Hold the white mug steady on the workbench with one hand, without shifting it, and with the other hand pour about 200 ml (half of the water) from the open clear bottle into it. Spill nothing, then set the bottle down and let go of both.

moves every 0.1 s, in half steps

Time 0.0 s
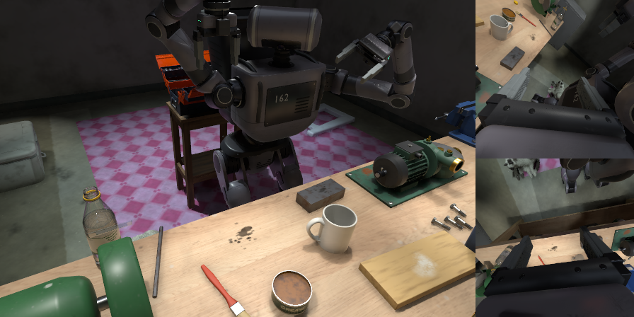C533 R487562464500600501589500546094e443541509 L589567485423545454437460566094e662604532

hold
R500500500500520500500 L498504490
R500500500500554500500e503498505 L493512477498498499500
R500500500500584500500e500500500 L487520462495496497500
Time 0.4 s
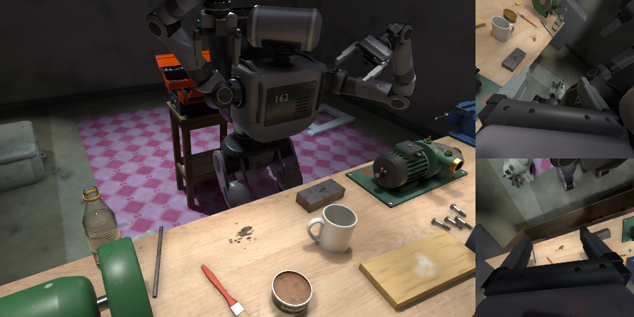C533 R487562464500600501597500523094e444541509 L588568482424545453436461566094e661604531

R500500500500600500500e500500498 L482526451495494495500
R500500500500608500500e500500500 L481532443494492493500
R500500500500612500500e500500500 L482532439492492494500
R500500500500614498500e500500500 L481532437493494496500
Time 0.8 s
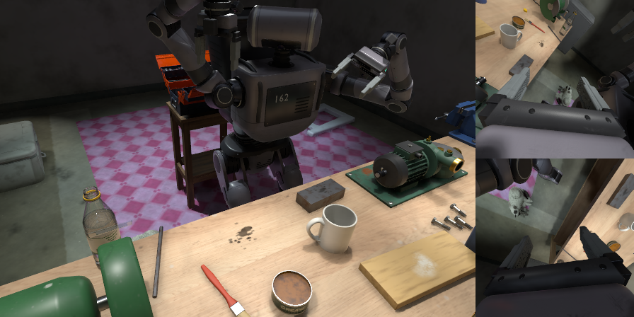C533 R487562464499600501584501447094e444541509 L584575469429546447431467564094e658606527

R500500500500612498500e500500500 L480532439493494496500
R500500500500612500500e500500500 L480532439493492496500
R500500500500612500500e500500498 L482532439492492494500
R489510488501586494500e476518487 L482532439492492494500
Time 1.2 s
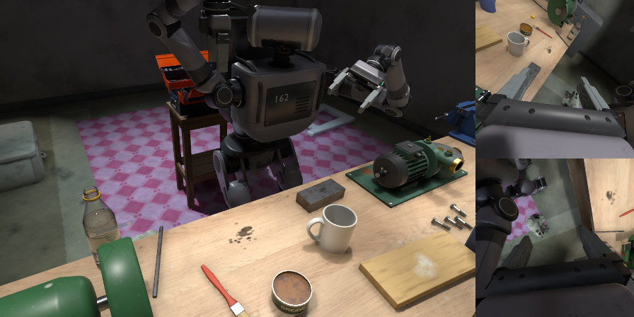C533 R487562464500600500520500402094e444541509 L580582456433547442426473562094e654608522

R470526470496548484500e449544473 L480532439493492496500
R452540454492524475500e430564473 L480532439493492496500
R443548441489518470500e429572488 L482532439492492494500
R441550438489518470500e435576494 L484532438492494494500
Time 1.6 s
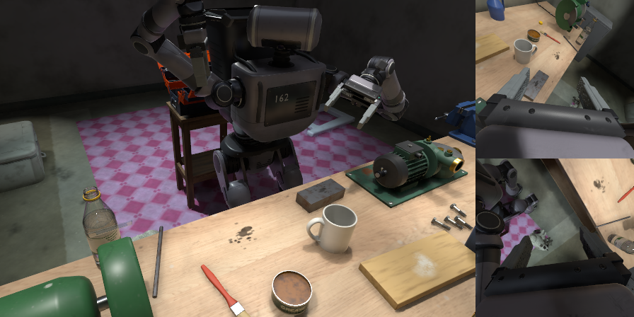C533 R477571453518598493499493400094e431553505 L576589443439546436422479559094e650610517

R441550438489518470500e442580497 L482532439493494496500
R440550436489518470500e449582500 L484532438493492496500
R438548436487518468500e455584500 L484532438493492496500
R438548436487520470500e462582505 L486532438493492496500
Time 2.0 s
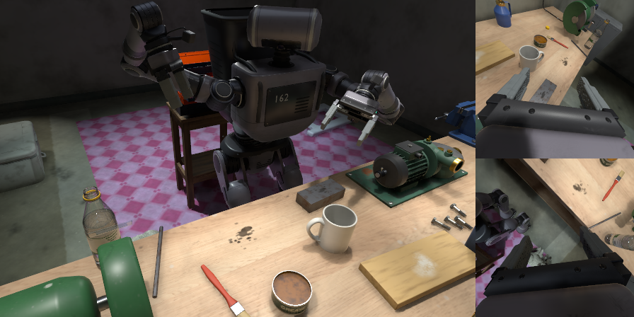C533 R464581440539590481484487402094e419570504 L572596429444545431419485556094e644612512

R438548436489520470500e473568506 L488532437493492496500
R437548432489520470500 L490534437492494494500
R437548430487522472500 L490534439492494494500
R437550430487524472500 L492534438493492496500
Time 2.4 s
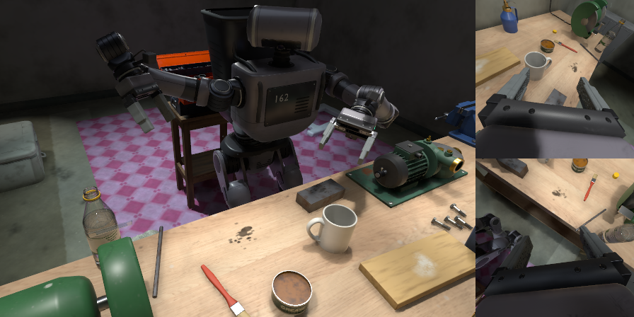C533 R452592426554578467466485407094e415583506 L570603416449544426415491553094e637614508

R436550428489524472500 L496534437495492495500
R436550427490526474500 L497534435495494495500
R439550424490528474500 L500534436493494496500
R441550423490528476500 L501532442493494496500
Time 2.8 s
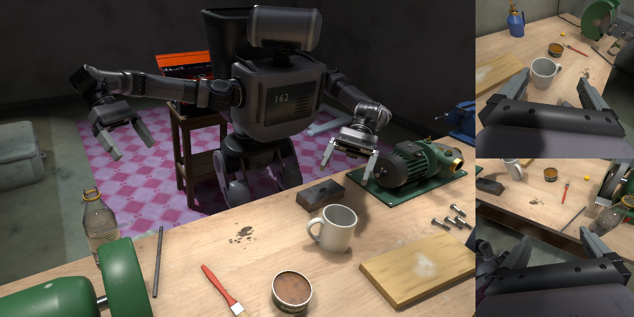C533 R439603410560563451446487417094e413590505 L570610402454542422413496549094e629615504

R443550421492530475500 L500528449495494495500
R444550418493530477500 L498522457497494497500
R444548418493532477500 L499516469498496499500
R450544425493530479500 L500510484498498499500
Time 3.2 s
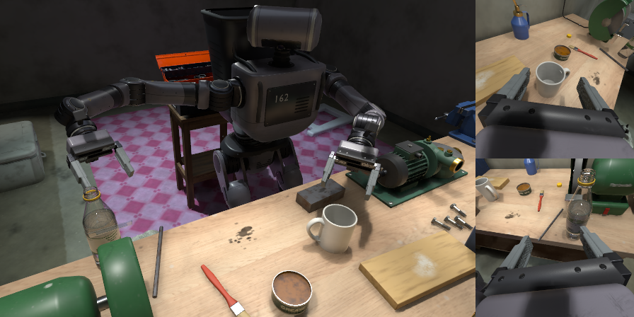C533 R427613393557550435428494431094e414595499 L570615394458541419411500546094e623614501

R454540433494528481500 L503504493
R463530447495522487500
R473522461498516490500
R484514477499510494500 L500500500
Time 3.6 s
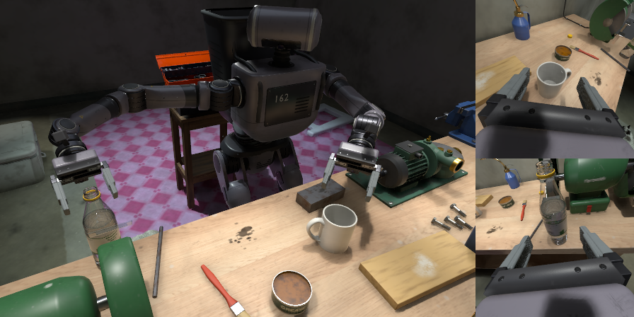C533 R420619383552543426418499442094e415598492 L570615394458541419411500546094e622614501

R493506489
hold
hold
R502500500
R508506490
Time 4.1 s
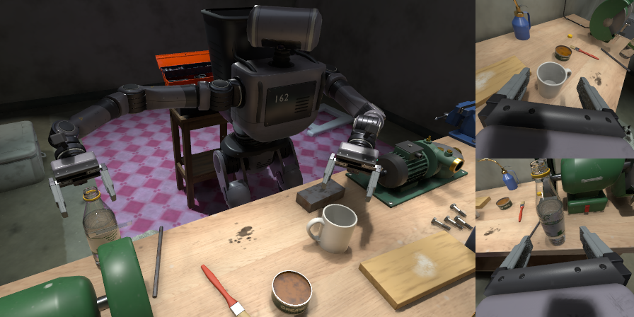C533 R420620382551542426418500443094e415598491 L570615394458541419411500546094e622614501

R519516475502500500500 L500502498
R530526460504500501500 L495512489497502503500
R536530453505500503500 L491526478493504504500
R537532448503500503500 L488542468491504504500
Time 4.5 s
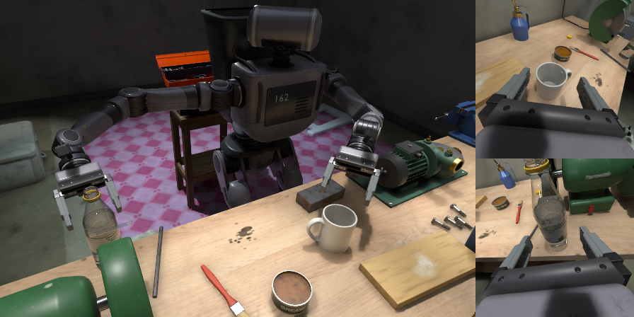C533 R425624375551545427418500443094e418599484 L569618392456538419412500547094e620616500

R539534448502500501500 L485548462489504507500
R534532451 L481550463489504507500
R529528458 L483544469489502505500
R521522468 L487536478493500504500
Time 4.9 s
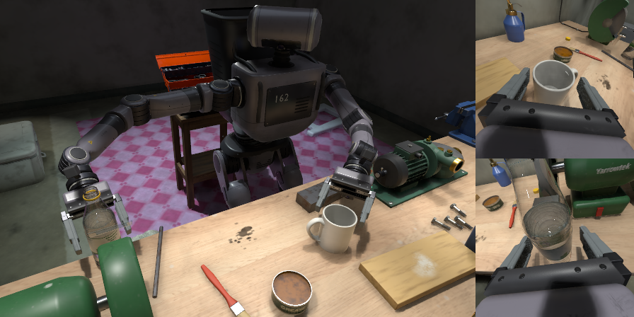C533 R432631364551546427418500443094e422601474 L565628384453530417413500549094e610620499

R515514478 L492524483495498503500
R507506488 L496512491
L500504498
hold
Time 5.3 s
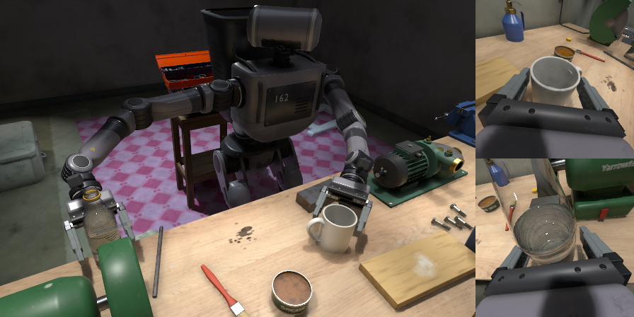C533 R435633361551546427418500443094e424602471 L564631382453528416413500549094e606620499

R500500502500500502460 L500500500500500500460
R500500500500500502460 L500500500500500500460
R500498500500500500460 L500500500500500500460
hold
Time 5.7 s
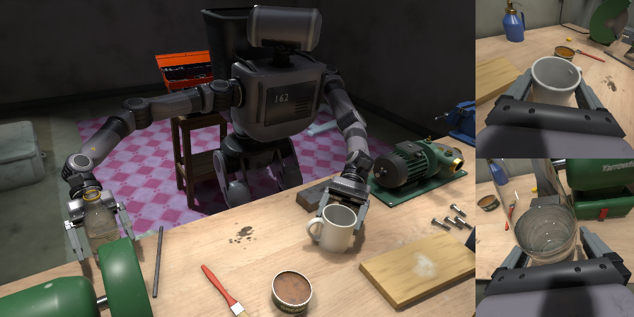C533 R435633361550546427418500443094e424602471 L564631382453527416413500549080e606621499

L498502500500502500490
R500500500500500500460 L498502500500502500490
R498498500500500500490 L498502500500500500490
R498480500500500500490
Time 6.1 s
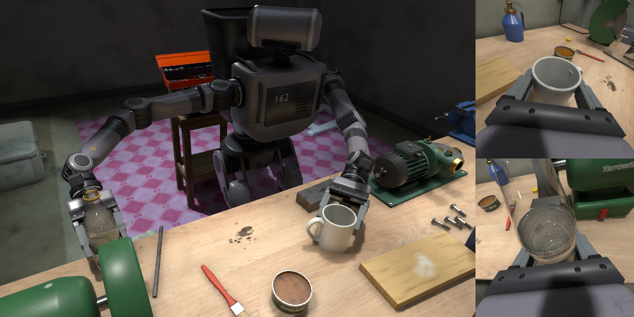C533 R435633361551546427418500443065e424602471 L565631382453527416413500549078e606621499

R502460501500500500490
R522448505497498507500
R541452509497494515500
R565466514495488522500
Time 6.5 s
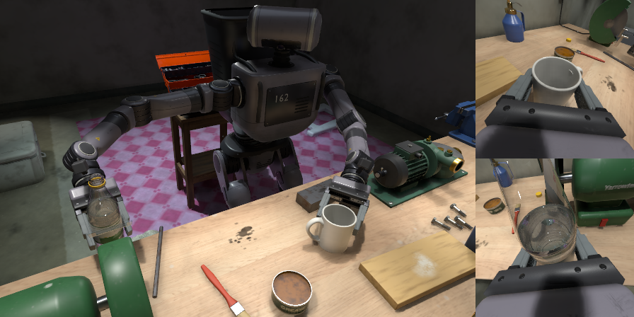C533 R439624362549549428419495441065e423601473 L564631382453527416413500549078e606621499

R580482518494484526500
R589494521493484530500
R589498521493484530500
R589500521493486530500
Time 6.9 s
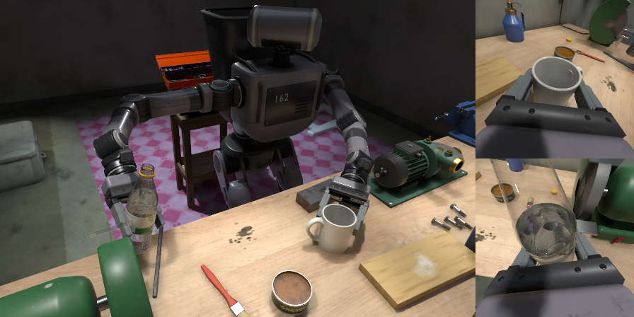C533 R457623366546555431430475433065e422600476 L564631382453527416413500549078e606621499

R586500517495486530500
R589502514495486530500
R588504508492488528500
R589504504492490527500
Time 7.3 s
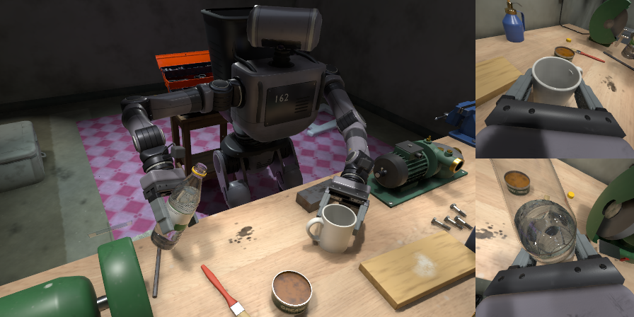C533 R473623369540561432442460429065e424601472 L564631382453527416413500549078e606621499

R588504500492490527500
R589502496490492527500e536502453
R586504492489494525500e542498449 Le500496500
R588504490489494525500
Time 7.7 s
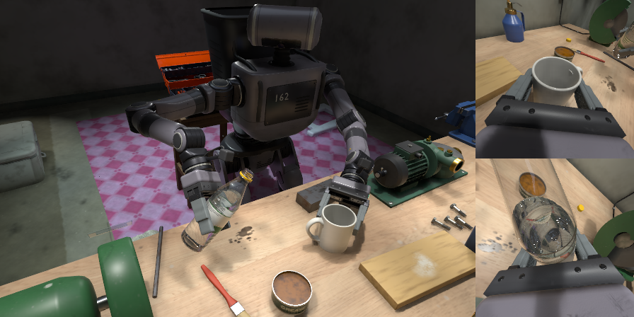C533 R494625368531564430457443430065e431602462 L564631382453527416413500549078e606620499

R587506486489496525500
R586506482489496523500
R584506481489498523500
R584506483487498525500
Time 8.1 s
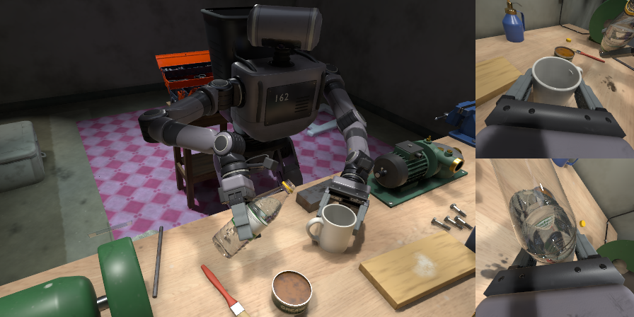C533 R512626364522563425471431434065e445603450 L564631382453527416413500549078e606620499

R583506485487498525500e578494453
R573504487487498525500
R557500489487498525500
R536502496491498523500
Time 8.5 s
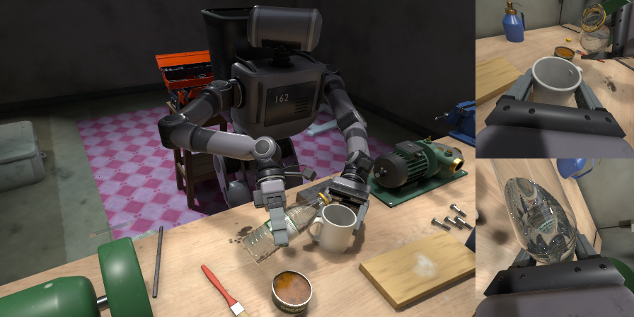C533 R528627361511559420486421440065e460602442 L564631382453527416413500549078e606621499

R517502502492498518500
R505502503493500514500
R503500503496500509500
hold
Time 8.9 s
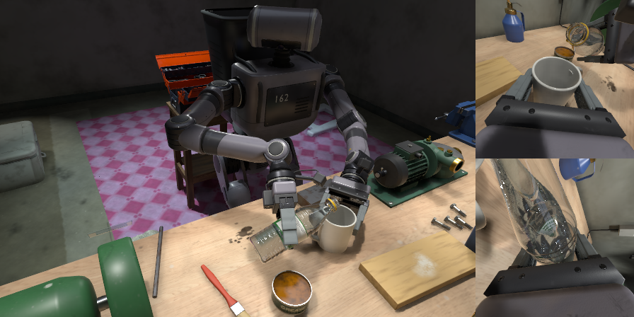C533 R530628361505556417495417444065e464602441 L564631382453527416413500549078e606621499

R500498502
hold
hold
R500498500
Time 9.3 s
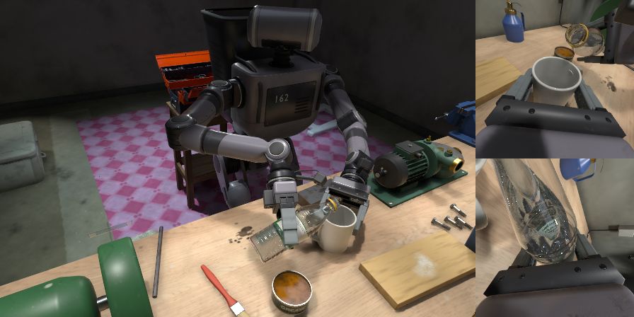C533 R531628362505556417495417444065e464602441 L564631382453527416413500549078e606621499

hold
hold
hold
hold
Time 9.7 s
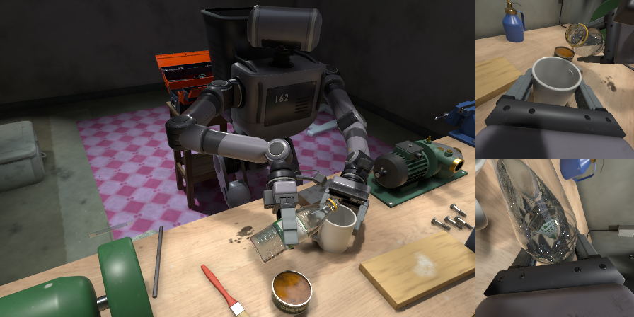C533 R531628361505556417495417444065e464602441 L564631382453527416413500549078e606621499

hold
hold
hold
hold
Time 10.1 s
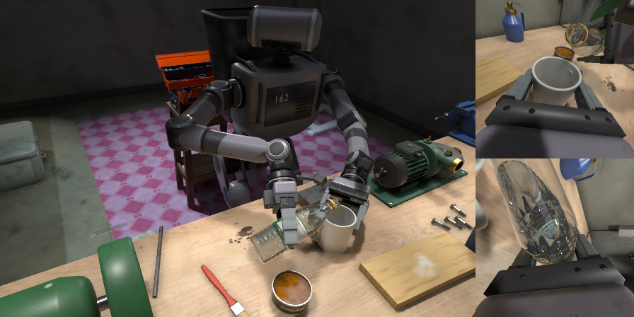C533 R531628361505556417495417444065e464602441 L564631382453527416413500549078e606621499

hold
R499504504497500505500
R497510507494500510500
R499508506494500512500
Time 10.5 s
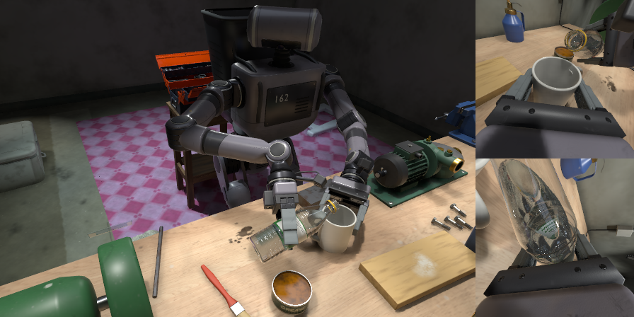C533 R530629362503554416498416446065e464603441 L564631382453527416413500549078e606621498

R503498503496500511500
R502492501496500509500
R500490500496500507500
R498490500497500507500
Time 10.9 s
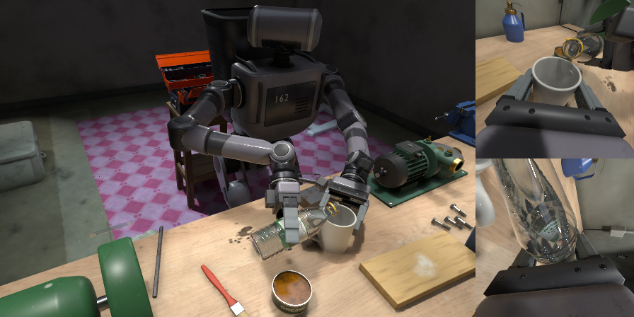C533 R530629362500551414504414449065e465602440 L564631382453527416413500549078e606621498

R498488500497500507500
R498488500497500507500
R498488500497500507500
R500490500497500507500
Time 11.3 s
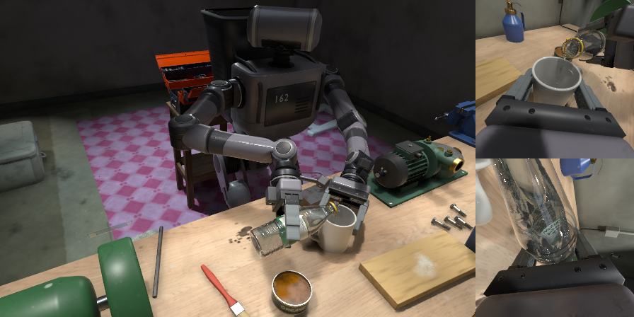C533 R530626362497550413509414450065e466601440 L564631382453527416413500549078e606621498

R500492500497500505500
R500494500
R498494500499500502500
hold
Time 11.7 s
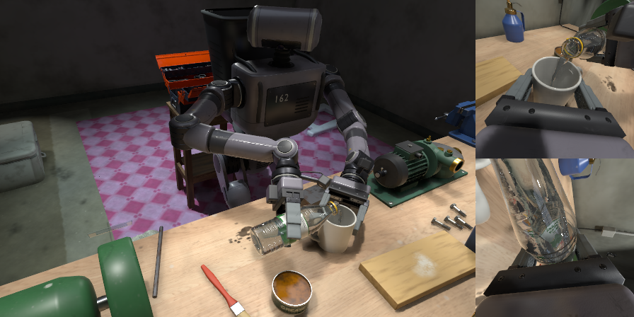C533 R530625362496548413511413451065e466601440 L564631382453527416413500549078e606621498

R500496500499500502500
hold
R500496500
R500496502500500502500
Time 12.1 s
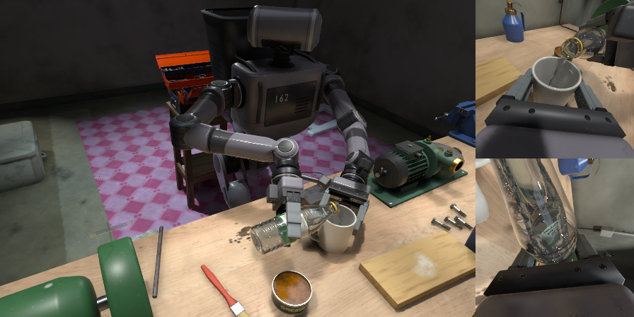C533 R530625362495548412512413452065e467601440 L564631382453527416413500549078e606621498

R500496502499500502500
R500496500
hold
R498496500500500502500
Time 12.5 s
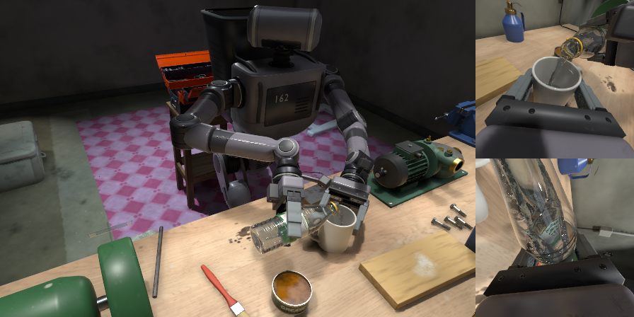C533 R530625362495547412513413453065e467601440 L564631382453527416413500549078e606621498

hold
R500496502499500502500
hold
R500496500
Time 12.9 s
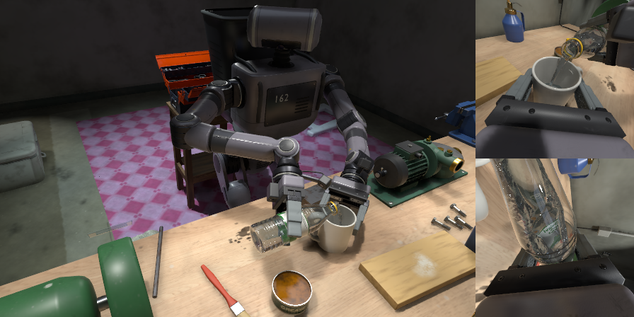C533 R530624362494547412514413453065e467600440 L564631382453527416413500549078e606621498

R500494500
R500494500499500502500
hold
R500498500
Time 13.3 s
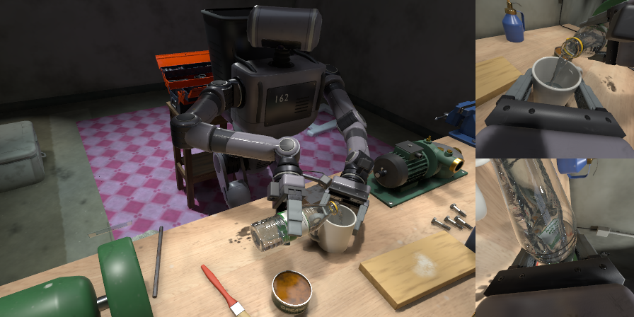C533 R530623362493546411515413454065e467600440 L564631382453527416413500549078e606621498

hold
R500496500500500502500
R500496500499500502500
hold
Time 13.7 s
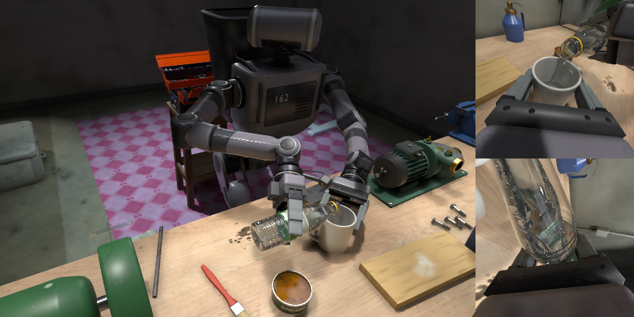C533 R530623362493545411516413454065e468600440 L564631382453527416413500549078e606621498

R499498502
R498496500500500502500
hold
R500496500499500502500
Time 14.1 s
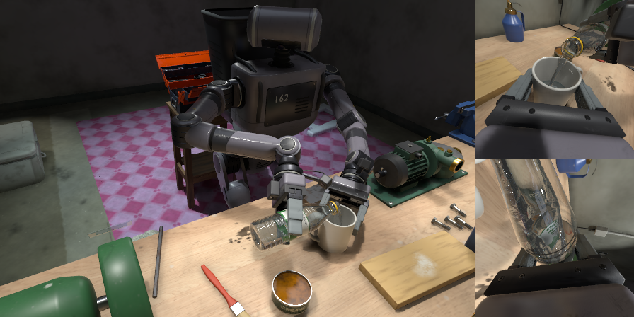C533 R530623362492545411517413454065e468600440 L564631382453527416413500549078e606621498

hold
hold
hold
hold
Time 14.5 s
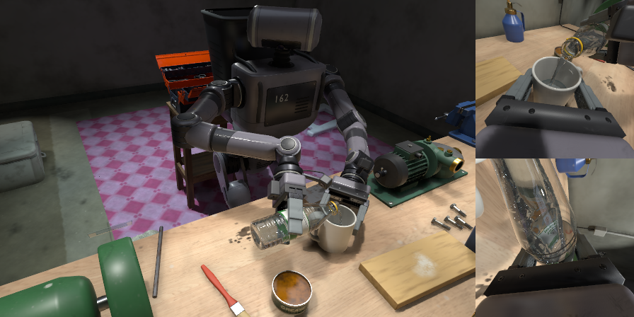C533 R530622362492544411518413455064e468600440 L564631382453527416413500549078e606621498

hold
hold
hold
hold
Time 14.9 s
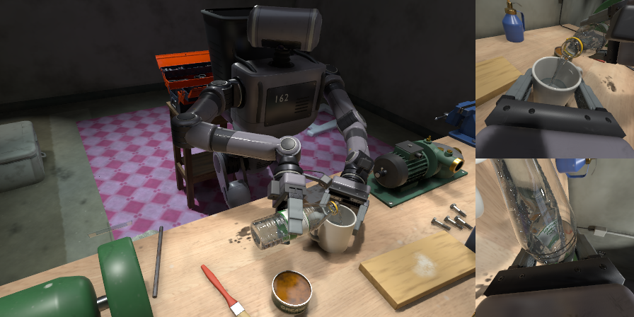C533 R530622362492544411518413455064e468600440 L564631382453527416413500549078e606621498

R500496500500500502500
R500494500499500502500
R500494502499500504500
R500494502499500504500
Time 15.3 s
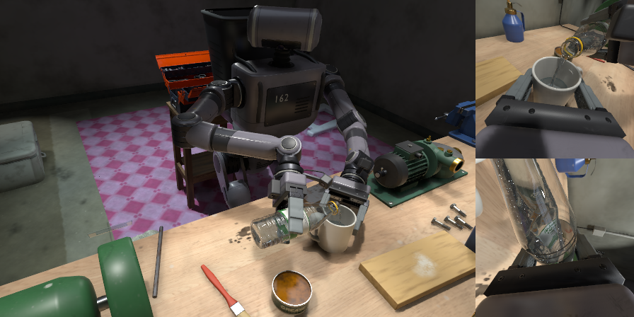C533 R530622362491544411520413455064e468599440 L564631382453527416413500549078e606621499

R500494500499500502500
R500494500497500503500
R498494500
R500496500499500502500
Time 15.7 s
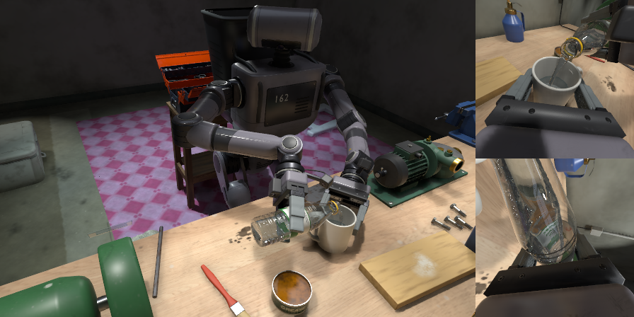C533 R530621362491542410521412457064e468599440 L564631382453527416413500549078e606621499

hold
R500498500
hold
hold
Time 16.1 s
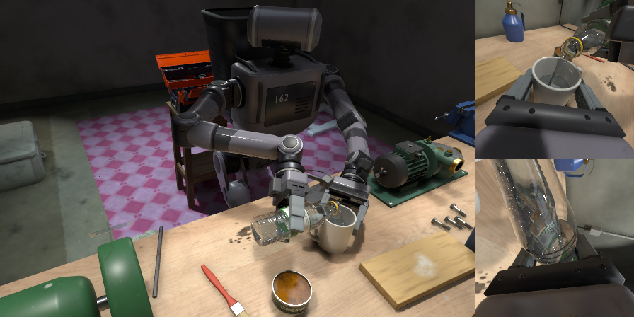C533 R530620362490542410522412457064e469599440 L564631382453527416413500549078e606621499

hold
hold
hold
hold
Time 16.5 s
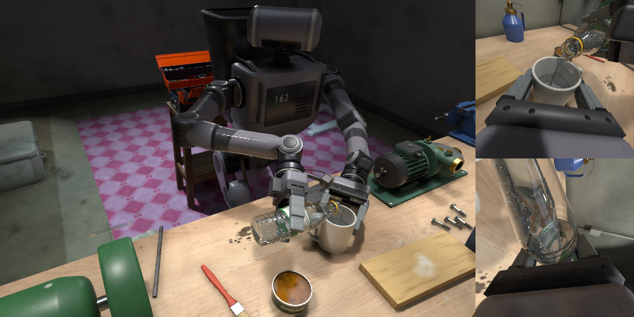C533 R530620362490542410522412457064e468599440 L564631382453527416413500549078e606621499

hold
R500506500503500495500
R500512500504500491500
R500516500506500488500
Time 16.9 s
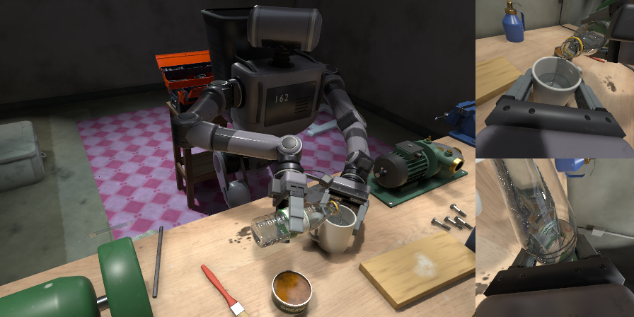C533 R530622362491544410519413456064e468599440 L564631382453527416413500549078e606621499

R500518502507500486500
R502520501507500486500
R502518501507500486500
R502516501505500487500
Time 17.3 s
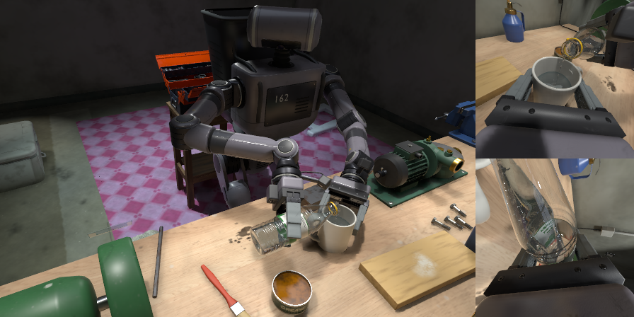C533 R530626362496549413510413451064e467601440 L564631382453527416413500549078e606621498

R500516502506500488500
R502516501506500488500
R502512501506500488500
R502508501
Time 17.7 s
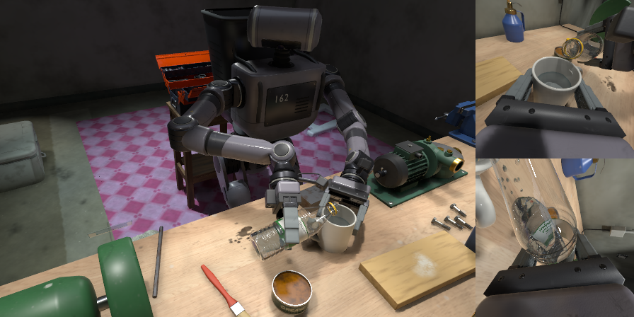C533 R530629363500552415504415448064e465603440 L564631382453527416413500549078e606621498

hold
R502500500500500500500
hold
hold
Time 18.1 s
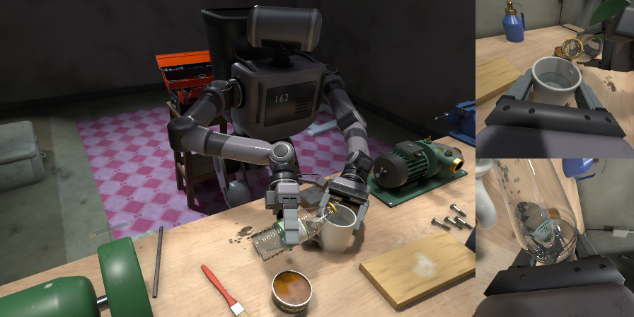C533 R531630363501553415502415447064e465603440 L564631382453527416413500549078e606621499

hold
hold
hold
R496498499503500493500
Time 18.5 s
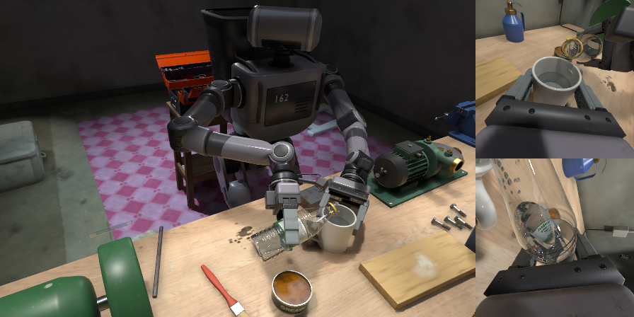C533 R531630363501553415502415447064e465603440 L564631382453527416413500549078e606621499

R491496498507500484500
R481494498511500475500
R469494499514500470500
R448490506515500468500
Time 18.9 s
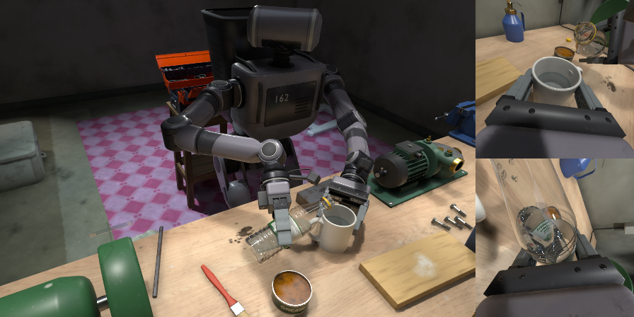C533 R527629362510558419488420441064e459603443 L564631382453527416413500549078e606621498

R431490512516502470500
R420490516514502472500
R418492517513502475500
R416490517511504475500
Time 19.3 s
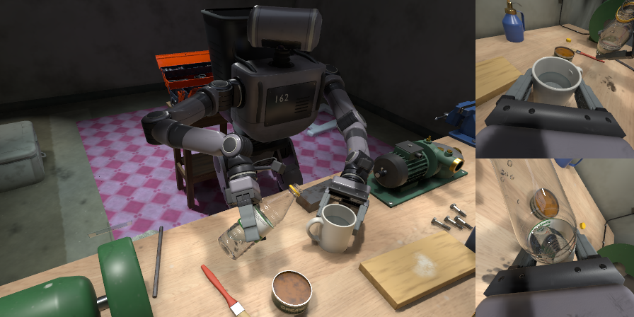C533 R511627365522563425471431434064e443603451 L564631382453527416413500549078e606621499

R414490518511504477500
R415490515511502477500
R412490512511504475500
R414492510511506475500
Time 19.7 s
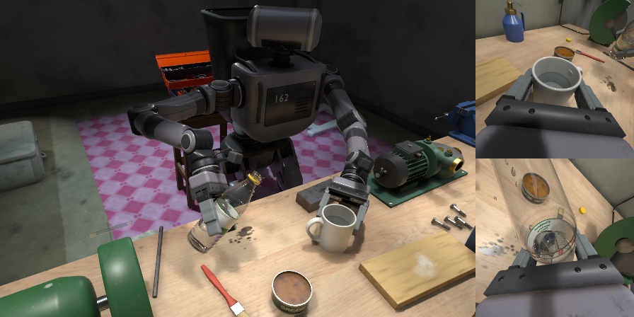C533 R493625369532564430457443429064e431602463 L564631382453527416413500549078e606621499

R413492506509506475500
R412492502508508473500
R413492497508510473500
R412492494508512473500
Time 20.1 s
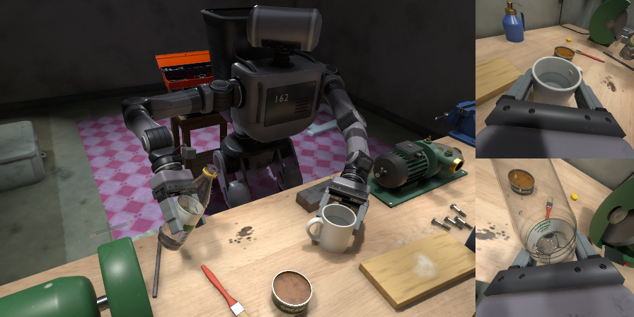C533 R475624369540561432443458429064e424601472 L564631382453527416413500549078e606621498

R413492489508512472500
R414494485507512470500
R414496483505514470500
R414498481505516470500
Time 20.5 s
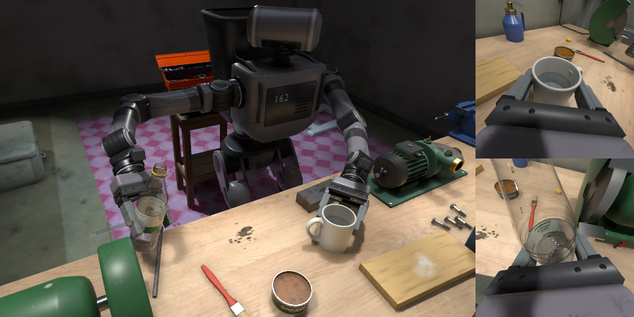C533 R456623366547555431430476433064e422600476 L564631382453527416413500549078e606621499

R414498481507516470500
R415506480507514470500
R420516482506514472500
R443530486504510481500
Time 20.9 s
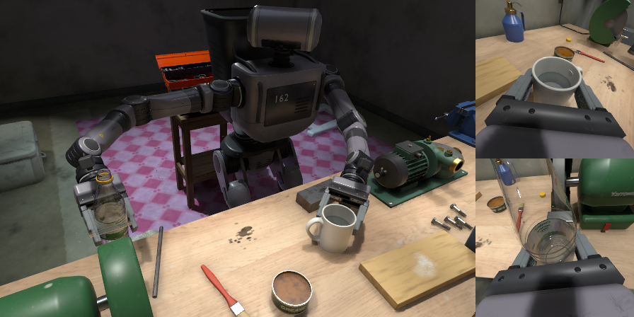C533 R440623363550549429420494440064e423601473 L564631382453527416413500549078e606621499

R470540493502506491500
R491538496
R498526499
R500518500
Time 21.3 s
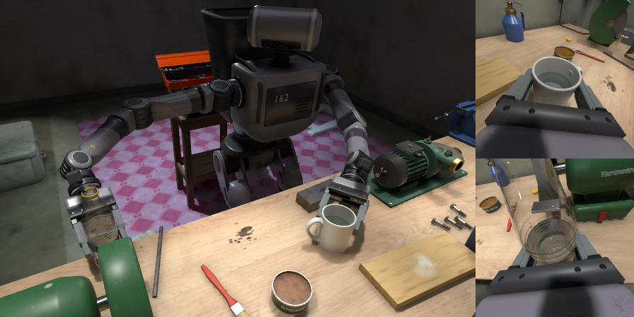C533 R435631361551546427418499443064e424602471 L564631382453527416413500549078e606621498

R500512502
R500506502
R500502500
R500502500502500500500
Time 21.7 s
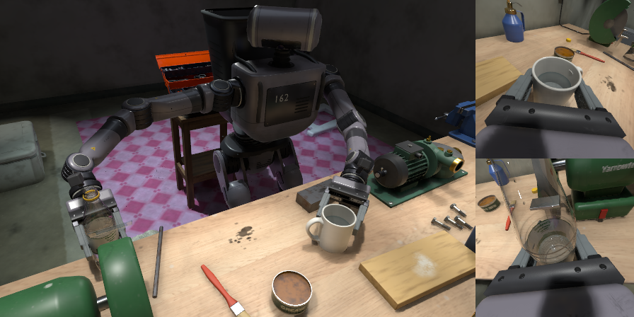C533 R435633361550546427418499443064e424603471 L564631382453527416413500549078e606621498

hold
hold
R500504500500500500530 L500502500501500498516
hold
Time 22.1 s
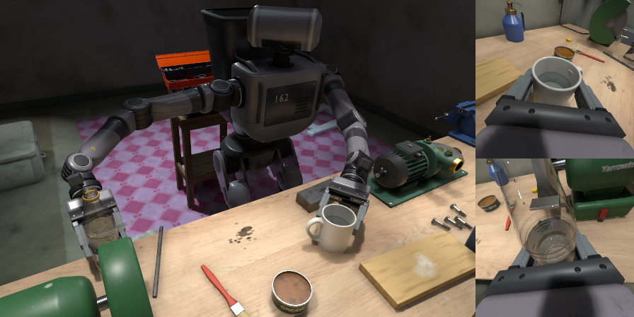C533 R435633361550546427418500443064e424603471 L564631382453527416413500549078e606620498

hold
hold
hold
hold
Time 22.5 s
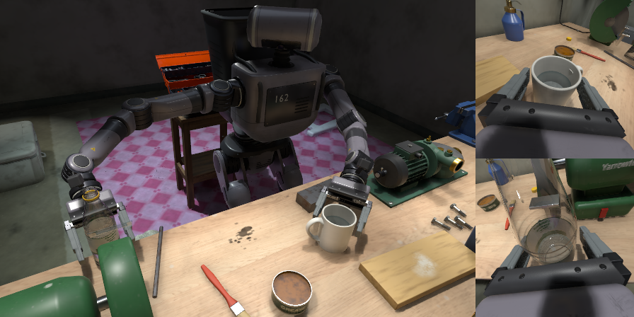C533 R434633361550546427418500443094e424603471 L564632382453528416413500549094e606620498

R499496502 L502494501
R489488515 L506484509502500500500
R479476532 L511470520505500497500
R466464549 L517454531509500494500
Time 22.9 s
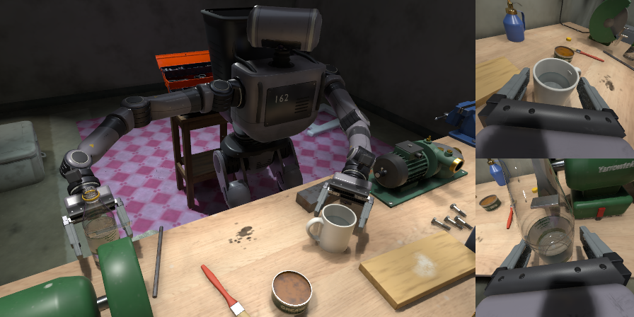C533 R432631364550546427418500443094e422601475 L565628384454530417413500549094e611620499

R459456561 L521442538513500493500
R457448563 L524438540513500493500
R461444560 L523436538513500493500
R463446554 L520438532509500496500
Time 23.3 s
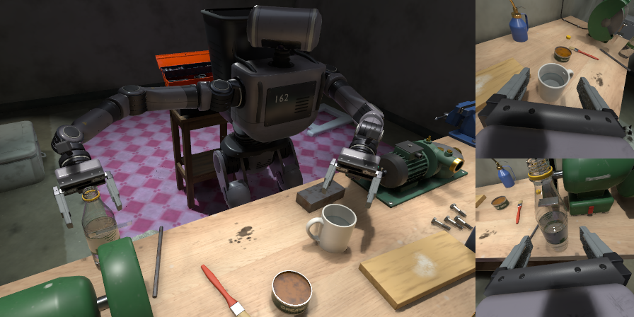C533 R424620377550546427418500443094e417597487 L570615392456540420413500549094e622613500

R467450545 L514444525506500499500
R477462532 L510458516
R485474522 L506468509
R493488512 L503482503
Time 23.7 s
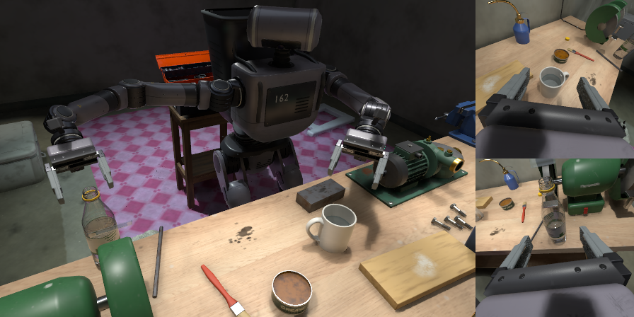C533 R418612385550546427418500443094e415594492 L572605396456542421413500549094e625608501

hold
L500502500
hold
hold
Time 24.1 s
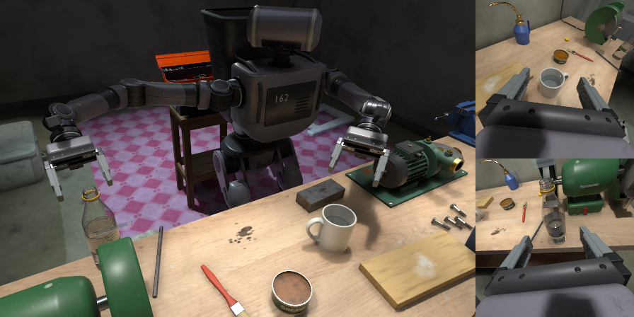C533 R418611385550546427418500443094e415594493 L572605397456542421413500549094e625608501

L500500500
hold
hold
hold
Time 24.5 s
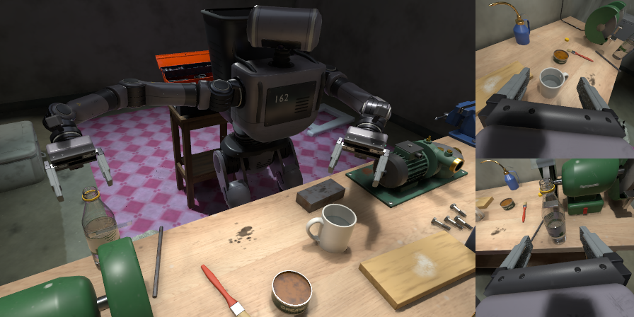C533 R418611385550546427418500443094e415594493 L572605397456542421413500549094e625608501

hold
hold
hold
hold
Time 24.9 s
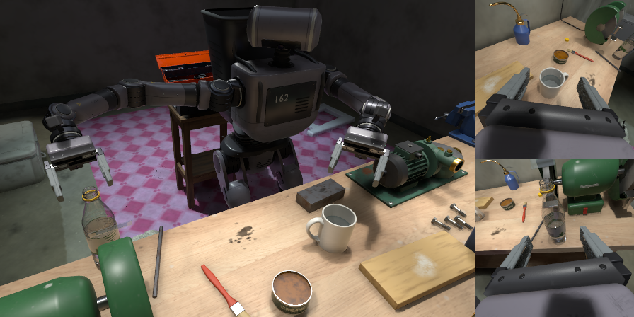C533 R418611385551546427418500443094e415594493 L572605397456542421413500549094e625608501

hold
hold
hold
hold
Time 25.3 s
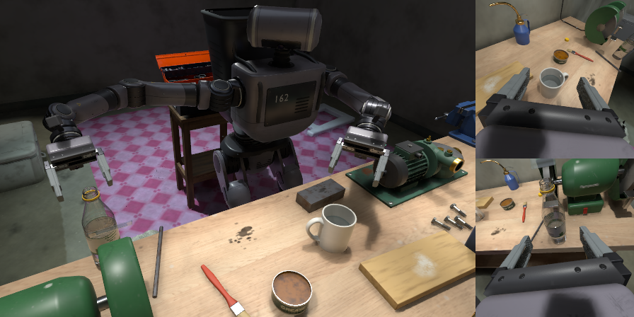C533 R418611385551546427418500443094e415594493 L572605397456542421413500549094e625608501

done
